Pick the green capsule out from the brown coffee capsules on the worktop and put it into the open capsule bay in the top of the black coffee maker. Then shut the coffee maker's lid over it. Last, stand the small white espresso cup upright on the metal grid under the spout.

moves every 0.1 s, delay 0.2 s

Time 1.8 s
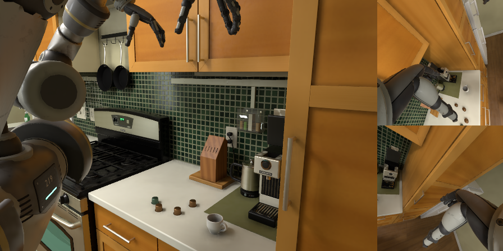C512 R507482375500600500599500511080t513490603i518589604m503590605r489590602l476588586e463479307 L466480449500600500401500489080t513510603i518411604m503411605r489410602l476412586e392494462

hold
Lm500501500
Li498500500m500516499r500509501l500502501
Li496500500m500537488r500536496l502520506
Li496500500m501547468r502554473l505545497
Li497500500m502536463r502545457l506552473
Lm501516473r502521461l504534460
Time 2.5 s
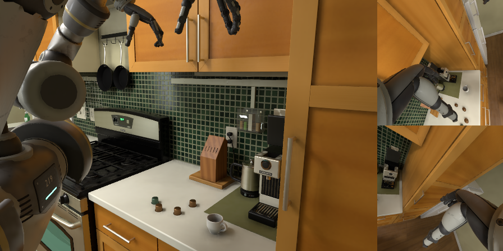C512 R507482375500600500599500511080t513490603i518589604m503590605r489590602l476588586e463479307 L466480449500600500401500489068t513510603i514411604m504447593r489446597l478434591e392494462

Lm501504488
Lm500502494l500500487
Lm500500496r500499496l500499496
L502507501501497500500t500497501i500503501m500500497
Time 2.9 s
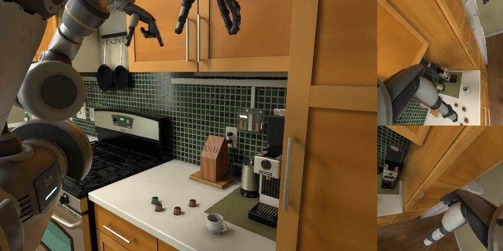C512 R507482375500600500599500511080t513490603i518589604m503590605r489590602l476588586e463479307 L466480449500600500401500489060t513511603i513411604m505463566r491467559l482468553e392494462

L504519502502493499500t500493501i500507501
L507533505504489499500t500490501i500510501
L509544508506485499500t500489500i500510500
L508549511506483499500t500489500i500510500
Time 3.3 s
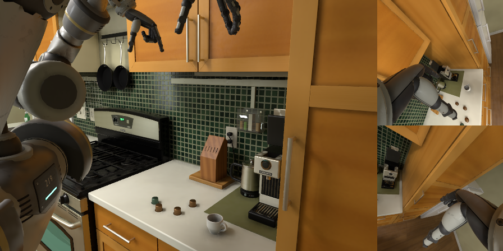C512 R507482375500600500599500511080t513490603i518589604m503590605r489590602l476588586e463479307 L468488450501600503402501480050t513504605i513418605m505463563r491466556l482467551e390497464

L505550515505483499500t500489500i500506500
L502549521504483499500t500495500i500506500
L499547525504484499500t500498500i500503500l500500499
L497546527504485499500t500489499i500513499m500500498r500500499l500500498
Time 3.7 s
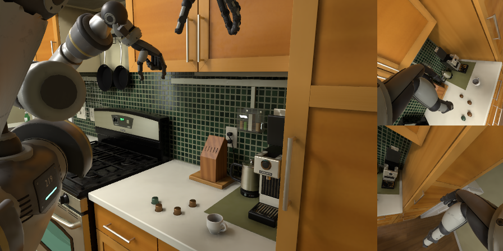C512 R507482375500600500599500511080t513490603i518589604m503590605r489590602l476588586e463479307 L470510457500599511411505455033t513492604i513428605m505463563r491466556l482467551e385506470

L495545528503485500500t499500500i500502500m501500500r500501500l501500500
L493544530502485500500t500496500i500505500m500501500e491526510
L492543531502486500500t500504500i500495500m500500501l500500501e487523505
L492542532502486499500t500502500e484517500
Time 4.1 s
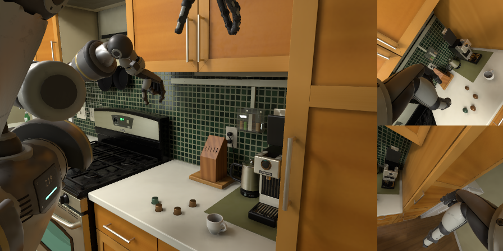C512 R507482375500600500599500511080t513490603i518589604m503590605r489590602l476588586e463479307 L468530470498599515423508436026t512488604i513434605m506464562r492467556l482467550e382518476

L492542532501486499500
L491542531501486500500r500499500
L490543531501486500500
L491543531501487499500
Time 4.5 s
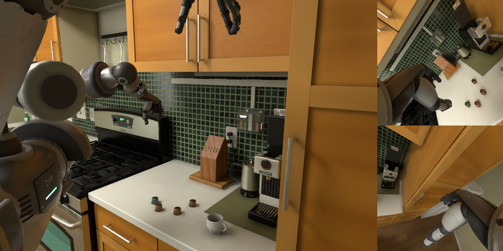C512 R507482375500600500599500511080t513490603i518589604m503590605r489590602l476588586e463479307 L464549484496599516438510422030t512490604i513431605m505463562r491467556l482467550e375524475

L491543531500487498500
L492544530500486498500
L493545528500486498500
L494547526500486498500
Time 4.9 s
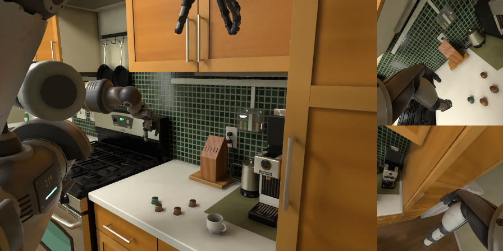C512 R507482375500600500599500511080t513490603i518589604m503590605r489590602l476588586e463479307 L460568497495599515456512411030t512490604i513431605m505463563r492466556l482467550e372525473

L495548524500486497500
L497549521500485497500
L499550518499485497500
L501551514499485496500
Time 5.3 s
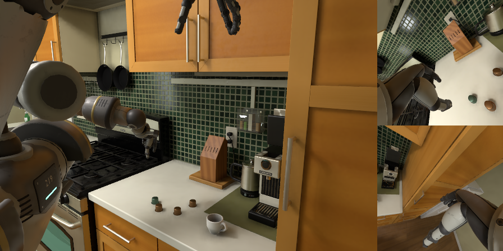C512 R507482375500600500599500511080t513490603i518589604m503590605r489590602l476588586e463479307 L458589508495599514477512404030t512490604i513431605m505463563r492466556l482467550e377528477

L503552510499485496500
L503552509500487496500
L503550510500490497500
L502541509500494498500
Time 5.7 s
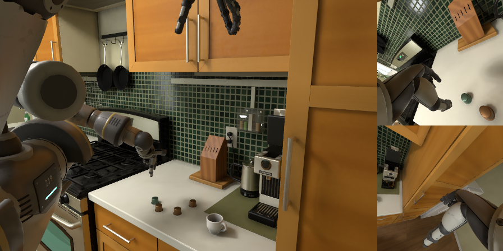C512 R507482375500600500599500511080t513490603i518589604m503590605r489590602l476588586e463479307 L459612513499599512499512401030t512490604i513431605m505463563r492466556l482467550e387536483

L500529507
L499516504
L500506501
hold
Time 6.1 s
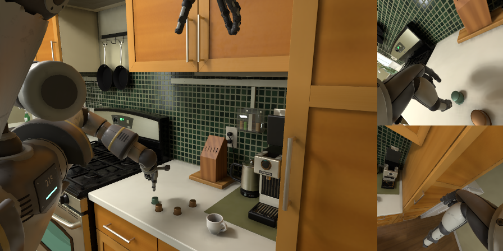C512 R507482375500600500599500511080t513490603i518589604m503590605r489590602l476588586e463479307 L460625516500599512504512401030t512490604i513431605m505463563r492466556l482467550e394541486

hold
L499508503t500497500i499502500
L499516505t501495500i500505500l501500499
L500520506t501487498i501513499m500500498r500500498l501500498
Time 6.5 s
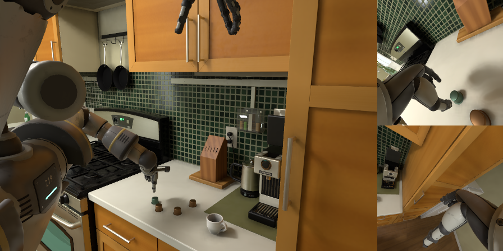C512 R507482375500600500599500511080t513490603i518589604m503590605r489590602l476588586e463479307 L459627517500599512504512401030t512490604i513431605m505463563r492466556l482467550e394542486

L500520505t500498500i500502500m500500499r500501500l501500500
L500519503t500503500i500497500m500500501
L500517501i499494501m500500501r500500501l500500501
L500515500
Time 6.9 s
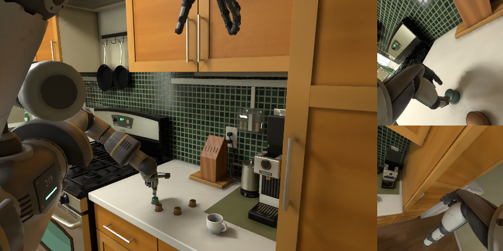C512 R507482375500600500599500511080t513490603i518589604m503590605r489590602l476588586e463479307 L459634519500599512504512401019t513483604i513439605m505463561r492466555l482467550e397544487

L500512500
L500507500
hold
hold
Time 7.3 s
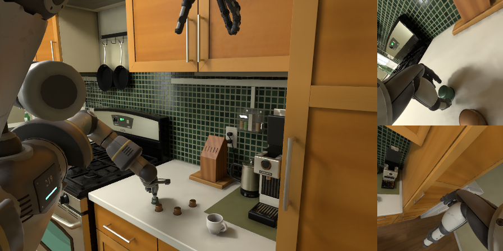C512 R507482375500600500599500511080t513490603i518589604m503590605r489590602l476588586e463479307 L459641519500599512504512401026t513488604i512434605m505463562r492466556l482467550e400548488

hold
Lt499496500i500504500
Lt499495500i500505500
Lt500495500i500505500
Lt500496500i500506500
Lt500496500i500506500
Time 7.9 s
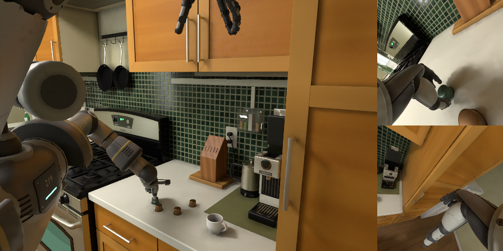C512 R507482375500600500599500511080t513490603i518589604m503590605r489590602l476588586e463479307 L459641519500599512504512401022t512485604i512437605m505463562r492466556l482467550e400548488

Li500506500
Lt500496500i500506500
Lt501498500i501504499
Lt501493499i501508498m500500498r500500498l500500499
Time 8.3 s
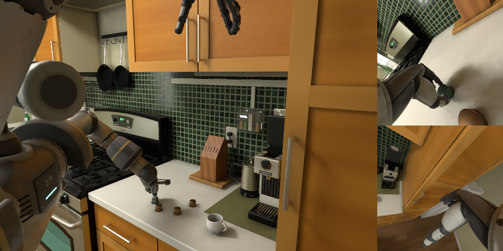C512 R507482375500600500599500511080t513490603i518589604m503590605r489590602l476588586e463479307 L459641519500599512504512401015t512481604i512443606m505463562r492466556l482467550e400548488

Lt501488497i502512496m500500497l500500498
Lr500500497l501500498
Lt501487497i502512497m500500497l501500498
Lt501487497r500500498l501500498
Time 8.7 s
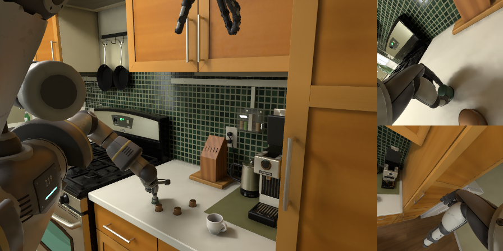C512 R507482375500600500599500511080t513490603i518589604m503590605r489590602l476588586e463479307 L459641519500599512504512401014t513481604i513445605m505463560r492466554l482467549e400548488

Lm500500497r500500498
Lr500500498l500500498
L500494500
L500482500m500500498r500500498l500500498
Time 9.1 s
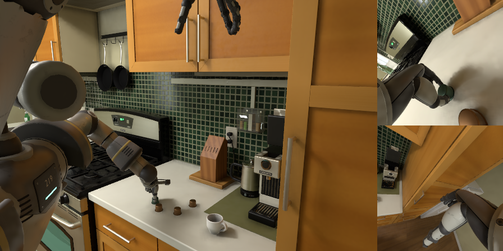C512 R507482375500600500599500511080t513490603i518589604m503590605r489590602l476588586e463479307 L459641519500599512504512401014t513480604i513444606m505463557r492466551l483467546e400548488

L502468499500501500500
L506457498500503500500e481486495
L516455495501506499500m500500498r500499498l500499499
L528461491501511498500
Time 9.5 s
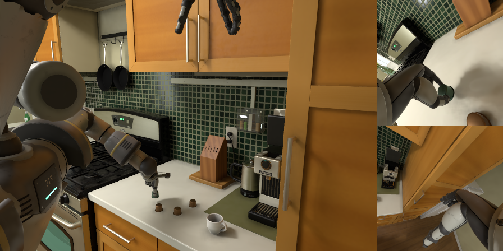C512 R507482375500600500599500511080t513490603i518589604m503590605r489590602l476588586e463479307 L461628518500599512502512401014t513480604i513444606m505463555r492467550l482467545e395543486

L537467489501515498500
L541470488502517498500
L542472487502517498500
L543472487502517497500m500499499r500499499l500499499
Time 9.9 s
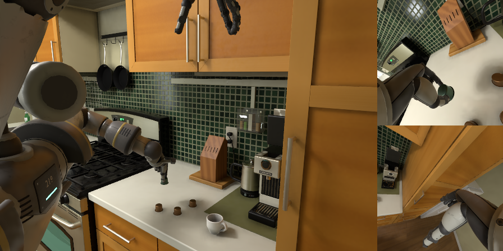C512 R507482375500600500599500511080t513490603i518589604m503590605r489590602l476588586e463479307 L475612514505599514482514403014t513480604i513444606m505463553r492466548l482466544e395542486

L543473488502518497500
L543473488502518498500
L544473487502517498500
L544474486502517498500
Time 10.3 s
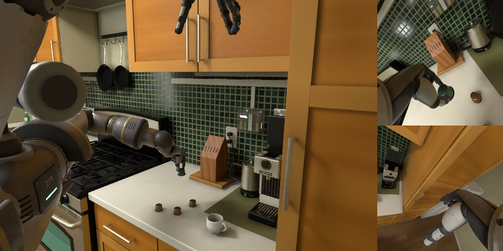C512 R507482375500600500599500511080t513490603i518589604m503590605r489590602l476588586e463479307 L494600509512598514458518411014t513480604i513444606m505462552r492465547l482465543e401546488

L544475487502518498500
L544475488502518498500
L544475487502518498500
L544476487502518498500
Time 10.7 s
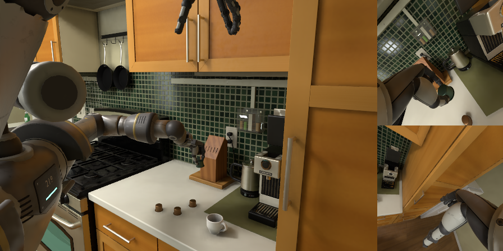C512 R507482375500600500599500511080t513490603i518589604m503590605r489590602l476588586e463479307 L514589503518597513436522426014t513480604i513444606m505462552r492465547l482465543e411552489

L545476487503518498500
L545477487503518498500e536507495
L545477487503518499500
L546477487503518498500
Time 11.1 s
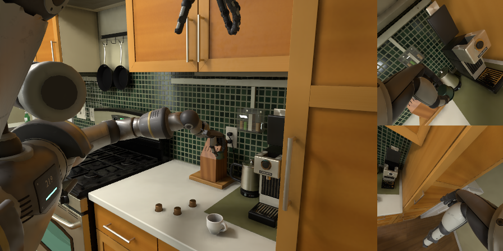C512 R507482375500600500599500511080t513490603i518589604m503590605r489590602l476588586e463479307 L534579497524597510419526447014t513480604i513444606m505462552r492465547l482465543e427557488

L546480486503518498500
L547481487503517498500
L548487489502513499500
L548497491502507499500
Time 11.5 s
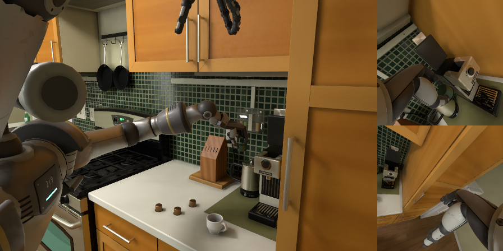C512 R507482375500600500599500511080t513490603i518589604m503590605r489590602l476588586e463479308 L554569492528596507409529471014t513480604i513444606m505462552r492465547l482465543e446559482

L541503494501503499500t502487497r499499500
L530505497501501500500
L517503499
L507502499
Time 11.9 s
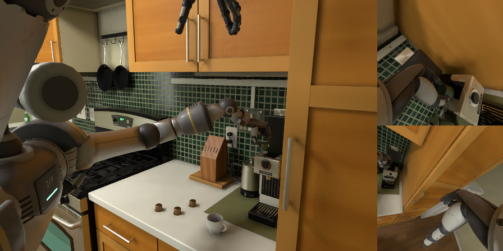C512 R507482375500600500599500511080t513490603i518589604m503590605r489590602l476588586e463479308 L572569489529596506407530479014t513480604i513444606m505462552r491464547l482465543e464557471

hold
hold
hold
L504504501
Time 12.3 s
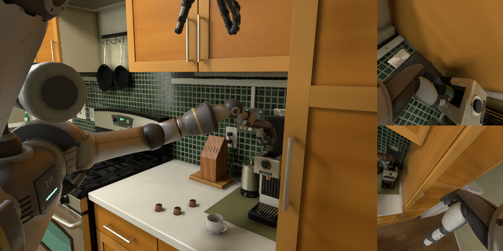C512 R507482375500600500599500511080t513490603i518589604m503590605r489590602l476588586e463479308 L574569488529595507407530479014t513480604i513444606m505462552r491464547l482465543e466557470

L508507501
L507510499
L504511500
L502512500
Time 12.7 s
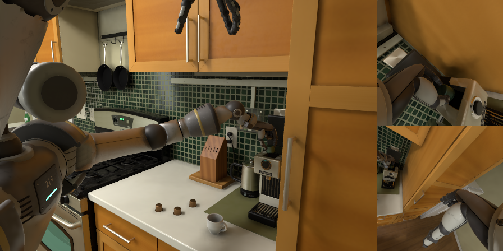C512 R507482375500600500599500511080t513490603i518589604m503590605r489590602l476588586e463479308 L576572489529595507407530478014t513480604i513444606m505462552r491464547l482465543e467558468

L500512500
L500512500
L500510501
L500506500
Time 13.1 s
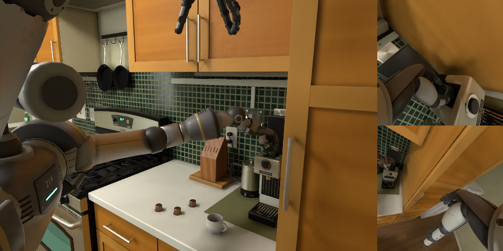C512 R507482375500600500599500511080t513490603i518589604m503590605r489590602l476588586e463479308 L577577489529595507407530478014t513480604i513444606m505462552r491464547l482465543e467560468

hold
hold
Lt501490498i501509497
Lt500497499i500503499
Lt500501500i500499500
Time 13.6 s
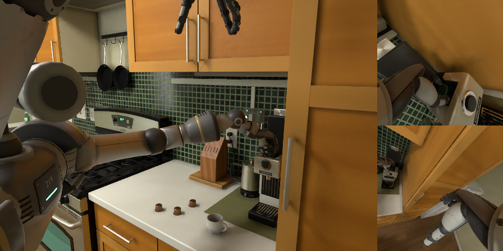C512 R507482375500600500599500511080t513490603i518589604m503590605r489590602l476588586e463479308 L577579489529595507407530478014t513480604i513444606m505462552r491464547l482465543e467561468

hold
Lt500501500i500499500
Lt500501500i500499500
Lt500503500i500498500
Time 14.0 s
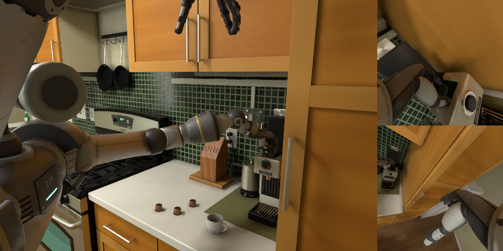C512 R507482375500600500599500511080t513490603i518589604m503590605r489590602l476588586e463479308 L577579489529595507407530478017t513482604i513442606m505462552r491464547l482465543e467561468

hold
L500499500t500503500
L500492500t500503500
L499483499500500499500
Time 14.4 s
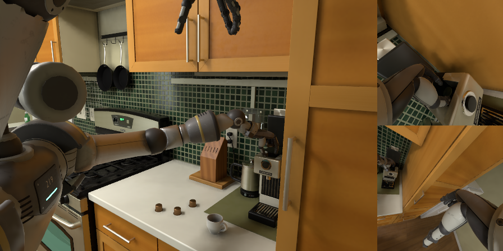C512 R507482375500600500599500511080t513490603i518589604m503590605r489590602l476588586e463479308 L577579489529595507407530478019t513483604i513441606m505462552r491464547l482465543e467561468

L496474495501498496500t499500500i500498500m500501503r500500501l500500501e492491507
L492468490502497493500t500498500m500501506r501503503l501502503
L488466485502495491500m500501507r500502505l500502504
L487468483502494490500t500498500m500501506r500501503l500501502
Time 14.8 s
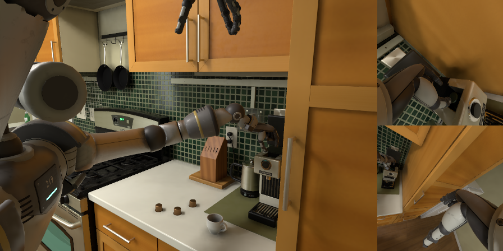C512 R507482375500600500599500511080t513490603i518589604m503590605r489590602l476588586e463479307 L575568486534594509409535477021t513485604i513439606m505463555r491465548l482466544e464558471

L489475486502495491500m500500504r500500502l500500501
L493484490502497494500m500500503r500500502l501500501
L497492495501499497500
Lr500500502l500500501
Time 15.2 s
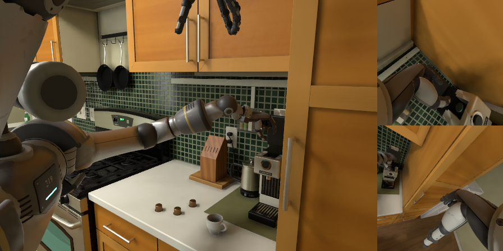C512 R507482375500600500599500511080t513490603i518589604m503590605r489590602l476588586e463479307 L571557481545588515417547472019t513483604i513438606m505464561r492466552l482467547e458558475

L500500500r500500502l500500501
Ll500500501
Ll500500501
Lt499503501i500496501m500500504r500500502
Lt499511501i501487501m499497517r500501512l501502505
Lt500521501i503480500m498479536r499491533l501500523
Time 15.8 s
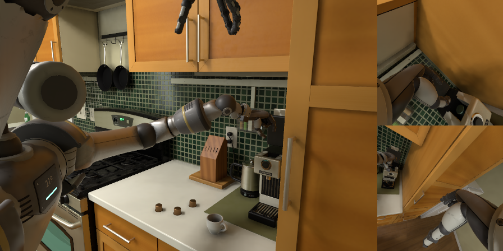C512 R507482375500600500599500511080t513490603i518589604m503590605r489590602l476588586e463479307 L571556480546588515417548472019t513483604i513438606m505464562r492466555l482467548e458558475

Lt500524498i504480498m498459537r497465545l498481540
Li504485497m499451524r498443534l492451534
Li502491498m500470509r499456515l493446515
Lm500483500r500477501l497466499
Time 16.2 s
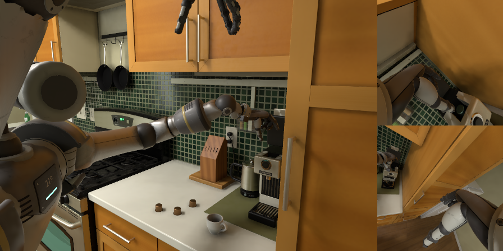C512 R507482375500600500599500511080t513490603i518589604m503590605r489590602l476588586e463479307 L571556480546588515417548472065t513505605i516417606m503437602r490449597l482461582e458558475

Li500499500m500493500r500491498l500485494
Lt500501500
hold
L500499501l500498499
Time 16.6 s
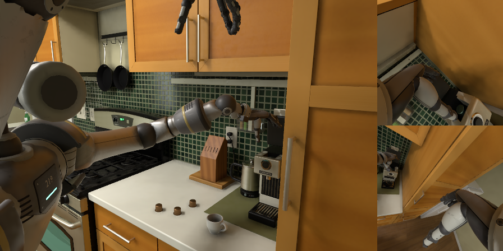C512 R507482375500600500599500511080t513490603i518589604m503590605r489590602l476588586e463479307 L571556480546588515417548472080t512510603i518410604m503413605r489414603l476416588e458558475

L500491505501499498500
L500480510501498497500
L501468517502497495500l500501501
L503462522503496493500l500500501
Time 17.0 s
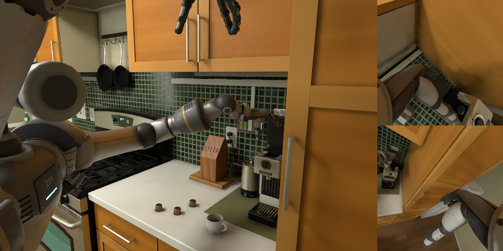C512 R507482375500600500599500511080t513490603i518589604m503590605r489590602l476588586e463479307 L571554482547587516418550471080t512511603i518411604m503410606r489410602l476412585e458557475

L512468529503496492500
L521479534503496492500
L524497533503496493500
L522511528502497495500l500498499
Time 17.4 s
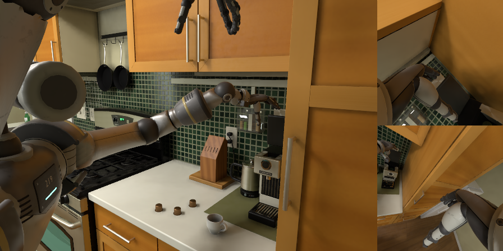C512 R507482375500600500599500511080t513490603i518589604m503590605r489590602l476588586e463479307 L575539493554581522425559469080t512511603i518411604m503410606r489410602l476414587e464552471

L510521512501498497500
L495525495e487516511
L483522482e475518519
L476516472
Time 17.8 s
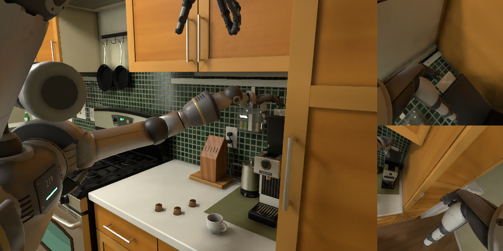C512 R507482375500600500599500511080t513490603i518589604m503590605r489590602l476588586e463479307 L581545501558577526430564468080t512511603i518411604m503410606r489410602l476412586e466554470

L475517468
L476519469
L477523472
L478527474
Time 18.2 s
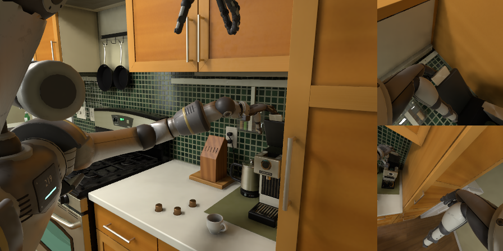C512 R507482375500600500599500511080t513490603i518589604m503590605r489590602l476588586e463479307 L573551491559576527431565468080t512511603i518410604m503410606r489410602l476412586e457560476

L481532477i500501501
L485535481
L489535486
L492532490e490508503
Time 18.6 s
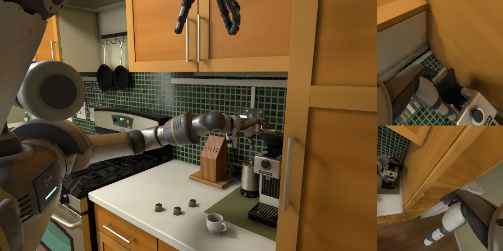C512 R507482375500600500599500511080t513490603i518589604m503590605r489590602l476588586e463479307 L562565479559577527431564468080t512511603i517412604m503410606r489410602l476412586e446567480

L495525494
L498518497i501498499
L499513498
L499511499i500497499
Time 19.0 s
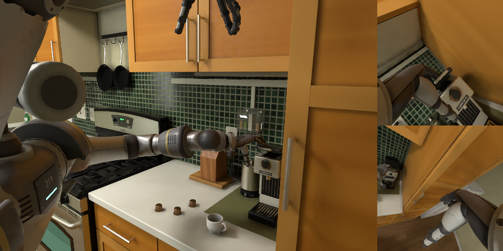C512 R507482375500600500599500511080t513490603i518589604m503590605r489590602l476588586e463479307 L559577475559577527431564468080t512511603i517413605m503410606r489410602l476412586e443571481

L500509500
L500508500
hold
L500502500m500501500
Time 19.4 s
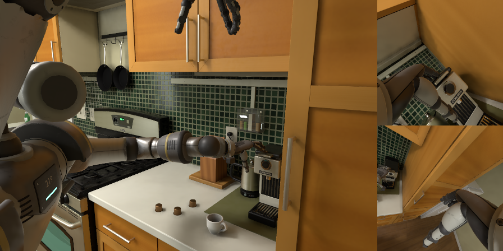C512 R507482375500600500599500511080t513490603i518589604m503590605r489590602l476588586e463479307 L559582474559577526430564468080t512511603i518412604m503410605r489410602l476412586e442572481

Lm500502500
hold
L500501499m500503500
L494495493
L487490488m500503501
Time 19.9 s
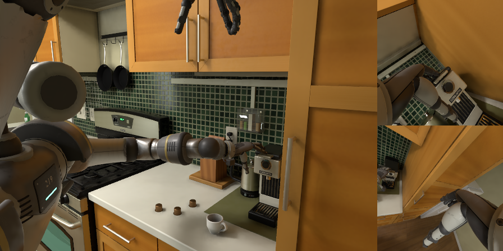C512 R507482375500600500599500511080t513490603i518589604m503590605r489590602l476588586e463479307 L559582474559576527431564468080t512510603i518411604m503409605r489410602l476412586e442572481

L475492495494497499500
L464500508487493498500m500499500
L460510519482491498500
L462517524480490498500
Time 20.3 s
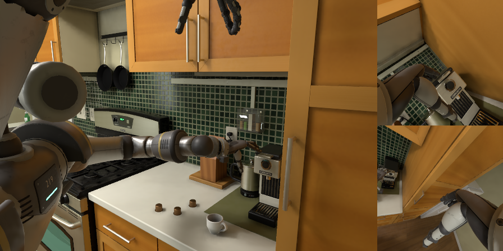C512 R507482375500600500599500511080t513490603i518589604m503590605r489590602l476588586e463479307 L549580473558578522433562458080t512510603i518411604m503411605r489410602l476412586e434569484

L464521521479490497500
L464522516479490497500
L464524509480490498500
L465525503480489498500
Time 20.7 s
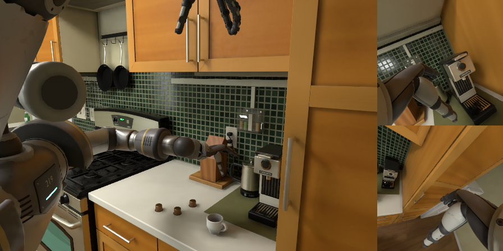C512 R507482375500600500599500511080t513490603i518589604m503590605r489590602l476588586e463479307 L532589481560580506444547432080t512510603i518411604m503410605r489410602l476412586e418561488

L467527496479489497500
L467528490479489497500
L467530483479489498500
L469531478480490498500
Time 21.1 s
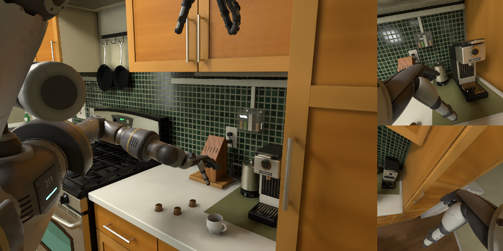C512 R507482375500600500599500511080t513490603i518589604m503590605r489590602l476588586e463479307 L519599480563578494457528415080t512510603i518411604m503410605r489410602l476412586e410553489

L479534478483491498500
L489536480487493498500
L500531486492496499500
L507522493
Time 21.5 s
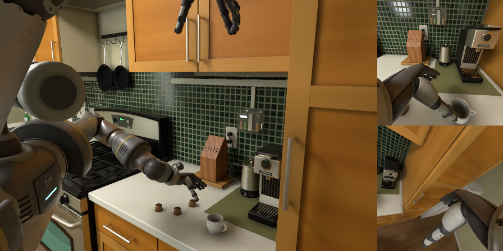C512 R507482375500600500599500511080t513490603i518589604m503590605r489590602l476588586e463479307 L508615469568571482471503404080t512510603i518411604m503410605r489410602l476412586e408553489

L507512498
hold
hold
hold
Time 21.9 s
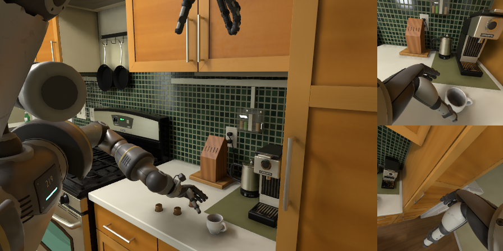C512 R507482375500600500599500511080t513490603i518589604m503590605r489590602l476588586e463479307 L510621468568571481472500404080t512510603i518411604m503410605r489410602l476412586e411559489

L506508498t500497501i500503501m500504500r500504500l500502501
L511516496t500498500i500501500m500501500r500505500l500503502
L515521495t500493502i500503501m500502501
L516522495t500499500m500503500l500501500e516523495
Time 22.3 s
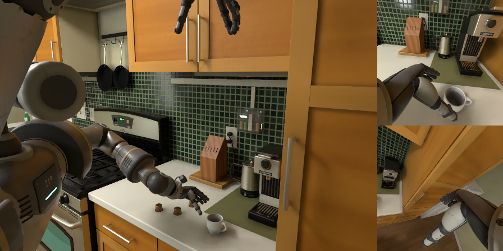C512 R507482375500600500599500511080t513490603i518589604m503590605r489590602l476588586e463479307 L512624467568571481472500404080t513509604i517413605m503413605r489413602l476414587e413563488

L515520495t500499501i500503501l500501501
L514516496
L512515496i500501500
L510511497
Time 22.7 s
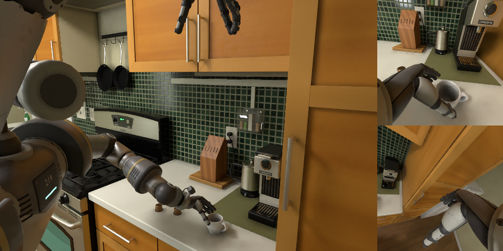C512 R507482375500600500599500511080t513490603i518589604m503590605r489590602l476588586e463479307 L518632465568571481472500404079t512507604i517415605m503415605r489415602l477416588e418570487

L506505498
hold
hold
hold
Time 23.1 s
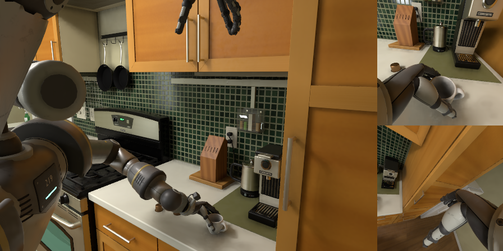C512 R507482375500600500599500511080t513490603i518589604m503590605r489590602l476588586e463479307 L522636464568571481472500404078t513506605i517415605m503415605r489415602l476416588e422576485

Lt500498500i500502500m500502500r500502500
Lt500495500i500505500m500506500r500506500l500502501
Li500505500
Lt500496500i500504500m500506500r500506500
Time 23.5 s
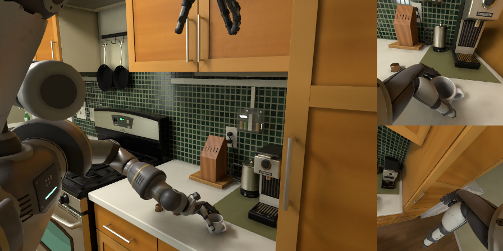C512 R507482375500600500599500511080t513490603i518589604m503590605r489590602l476588586e463479307 L522636464568571481472500404073t513504605i517418605m503418605r489417602l476416588e422576485

Lt500496500i500504500m500505500r500506500l500502501
Lt500496500i500504500m500505500r500506500
Lt500496500i500504500m500505500r500506500l500502501
Lt500496500i500504500m500505500r500505500l500503501
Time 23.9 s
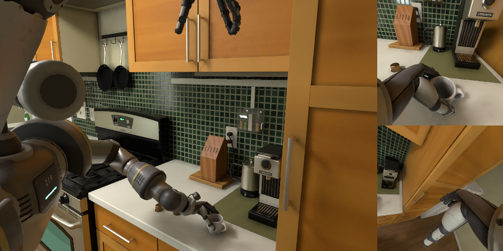C512 R507482375500600500599500511080t513490603i518589604m503590605r489590602l476588586e463479307 L522636464568571481472500404062t513499605i517423605m503425605r489425602l476418589e422576485

Lt500496500i500504500m500505500r500505500l501504501
Lt500496500i500505500m500500501r500505500
Lt500501500m500499500r500505500l500504501
Lt500497500i500501500m500501500r500502500l500506501
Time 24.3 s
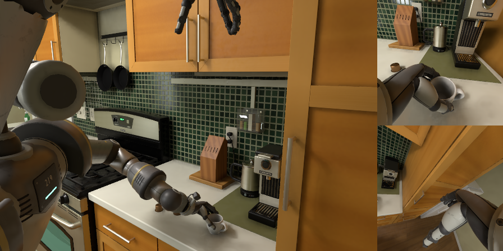C512 R507482375500600500599500511080t513490603i518589604m503590605r489590602l476588586e463479307 L522636464568571481472500404056t513496605i517428605m503427606r489431602l477423590e422576485

Lt500489500i500504500m500504499l500508501
Lt501481499i500507500m500505499r500501500
Lt501480499i500508500m500505500r500502500
Lt500480498i500510499m500506499
Lm500507499l500502500
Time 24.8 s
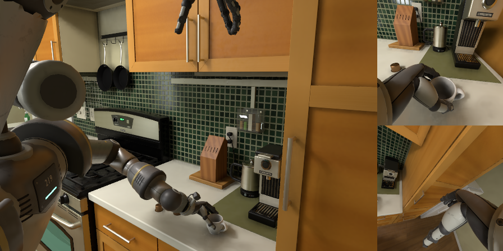C512 R507482375500600500599500511080t513490603i518589604m503590605r489590602l476588586e463479307 L522636464568571481472500404053t513495605i517429605m503428605r489432602l477431592e422576485

hold
Lr501503500l500501500
L500498500
L500489500500498500500
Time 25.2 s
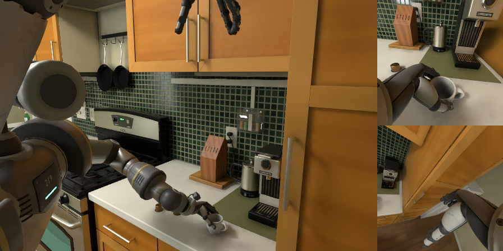C512 R507482375500600500599500511080t513490603i518589604m503590605r489590602l476588586e463479307 L522636464568571481472500404053t513494605i518429605m503428605r489432602l477433592e422576485

L501477501500495500500
L509468503500491500500
L519466507500488500500
L533478512500488500500
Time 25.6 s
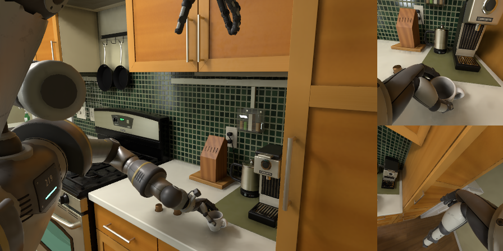C512 R507482375500600500599500511080t513490603i518589604m503590605r489590602l476588586e463479307 L522629464569571484478500403053t513494605i518429605m503428605r490432602l477433592e423574485

L543493516500488500500e536518486
L548500516500489500500
L549499515500489500500
L546500514500489500500
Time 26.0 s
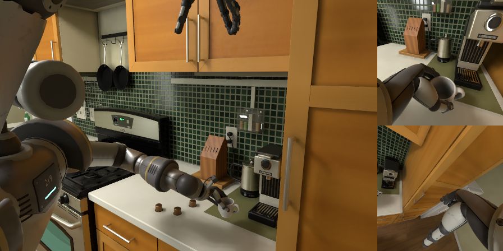C512 R507482376500600500599500511080t513490603i518589604m503590605r489590602l476588586e463479307 L538622470570571497496500400053t513494605i518429605m503428605r490432602l477433592e437581480

L543501513500490500500
L539502513500491500500e538505475
L536502514500492499500e536501475
L534502515501492499500e534499473
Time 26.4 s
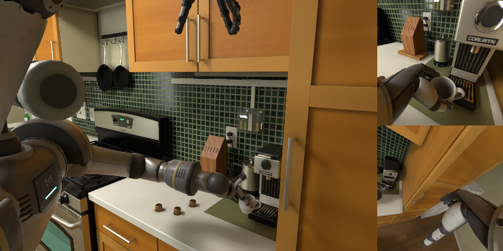C512 R507482375500600500599500511080t513490603i518589604m503590605r489590602l476588586e463479307 L557622477570571507511499401053t513494605i518429605m503428605r490432602l477433592e455586468

L530503514501493500500
L523505511500496500500
L515507508500498499500
L508507504
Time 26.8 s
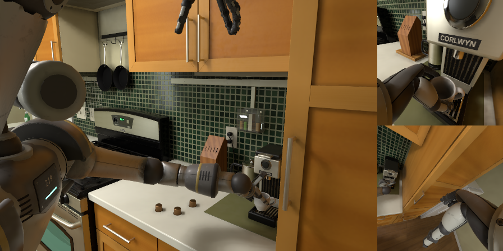C512 R507482375500600500599500511080t513490603i518589604m503590605r489590602l476588586e463479307 L571623483569571515521500402053t513494605i518429605m503428605r490432602l477433592e469585457

L503507501
L500504501
hold
hold
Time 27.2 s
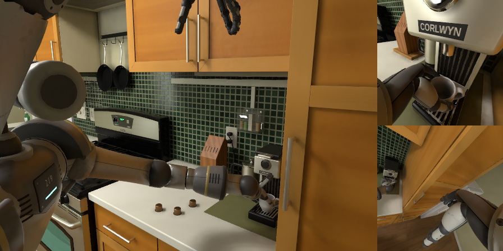C512 R507482375500600500599500511080t513490603i518589604m503590605r489590602l476588586e463479307 L575626485569571516522499403053t513494605i518429605m503429605r490432602l477433592e471585454

hold
Lt499486499i499507500m501505500
L500501500t499495500i500502500m500502500r500501500
Lt500501500i500499500m500499500r500499500
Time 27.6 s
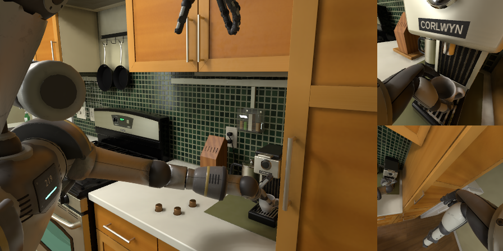C512 R507482375500600500599500511080t513490603i518589604m503590605r489590602l476588586e463479307 L575626485569571516522500403053t514494605i518429605m503429605r490432602l477433592e471586454

Ll500499500
Li500499500m500499500r500498500l500498500
Lt499500500i500499500m500499500l500498500
Lt500502500i500497500m500497500r500497500l500496500
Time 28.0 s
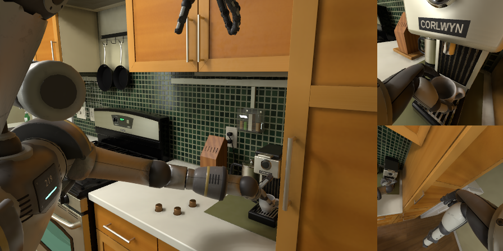C512 R507482375500600500599500511080t513490603i518589604m503590605r489590602l476588586e463479307 L575626485569571516522500403056t514497604i518428605m503427605r490431602l477432592e471586454

Lt499506500i500493500m500493500r500492500l501494500
Lt499510500i500490500m500490500r500487500l500490498
Lt499509500m500490500r500487500l500489497
Li500494500l500491496
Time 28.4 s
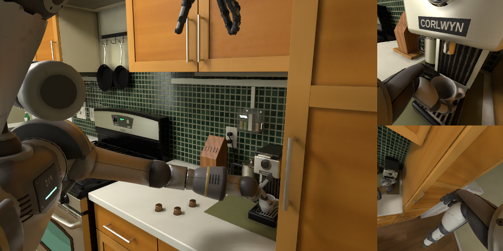C512 R507482375500600500599500511080t513490603i518589604m503590605r489590602l476588586e463479307 L575626485569571516522500403069t513503605i518421605m503421605r490423602l477425591e471586454

Lt500501500
L499500500l500497499
L491497498r500499500l500499500
L482494496
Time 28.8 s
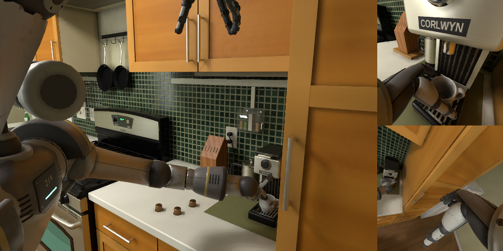C512 R507482375500600500599500511080t513490603i518589604m503590605r489590602l476588586e463479307 L574626485569571516522500403080t513507604i518415605m503415605r490415602l477416587e471586454

L474491495l499500500
L469489493
L465489492500500501500l500499500e471496527
L462489492
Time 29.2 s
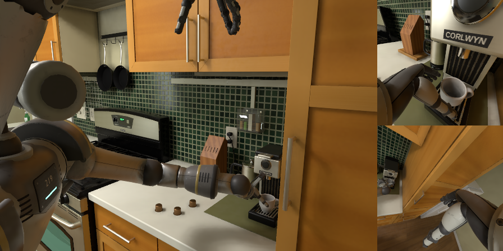C512 R507482375500600500599500511080t513490603i518589604m503590605r489590602l476588586e463479307 L564623482569570516522500403080t513507604i518415605m503415605r490414602l476416588e461587463

L461490493
L464491494
L472493495
L482496496
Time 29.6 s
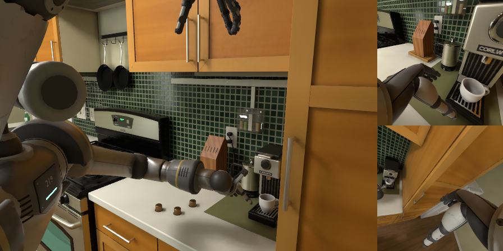C512 R507482375500600500599500511080t513490603i518589604m503590605r489590602l476588586e463479307 L547618479569571516523500403080t513507604i518415605m503415605r490414602l477415587e448585474

L491498498
hold
hold
hold
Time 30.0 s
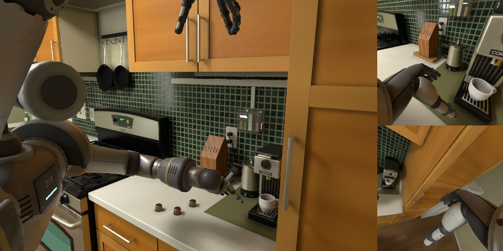C512 R507482375500600500599500511080t513490603i518589604m503590605r489590602l476588586e463479307 L542617478569571516523500403080t513507604i518415605m503415605r490414602l477415587e444584476

hold
hold
hold
hold
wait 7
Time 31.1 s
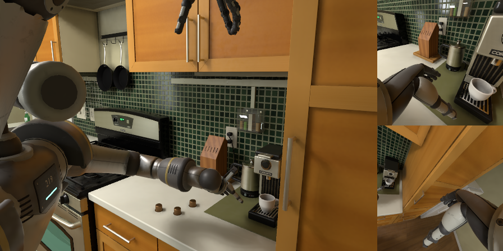C512 R507482375500600500599500511080t513490603i518589604m503590605r489590602l476588586e463479307 L542617478569571516523500403080t513507604i518415605m503415605r490414602l477415587e444584476

hold
hold
hold
hold
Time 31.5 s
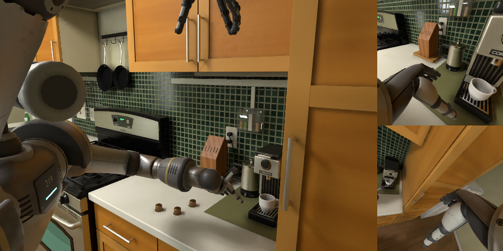C512 R507482375500600500599500511080t513490603i518589604m503590605r489590602l476588586e463479307 L542617478569571516523500403080t513507604i518415605m503415605r490414602l477415587e444584476

done
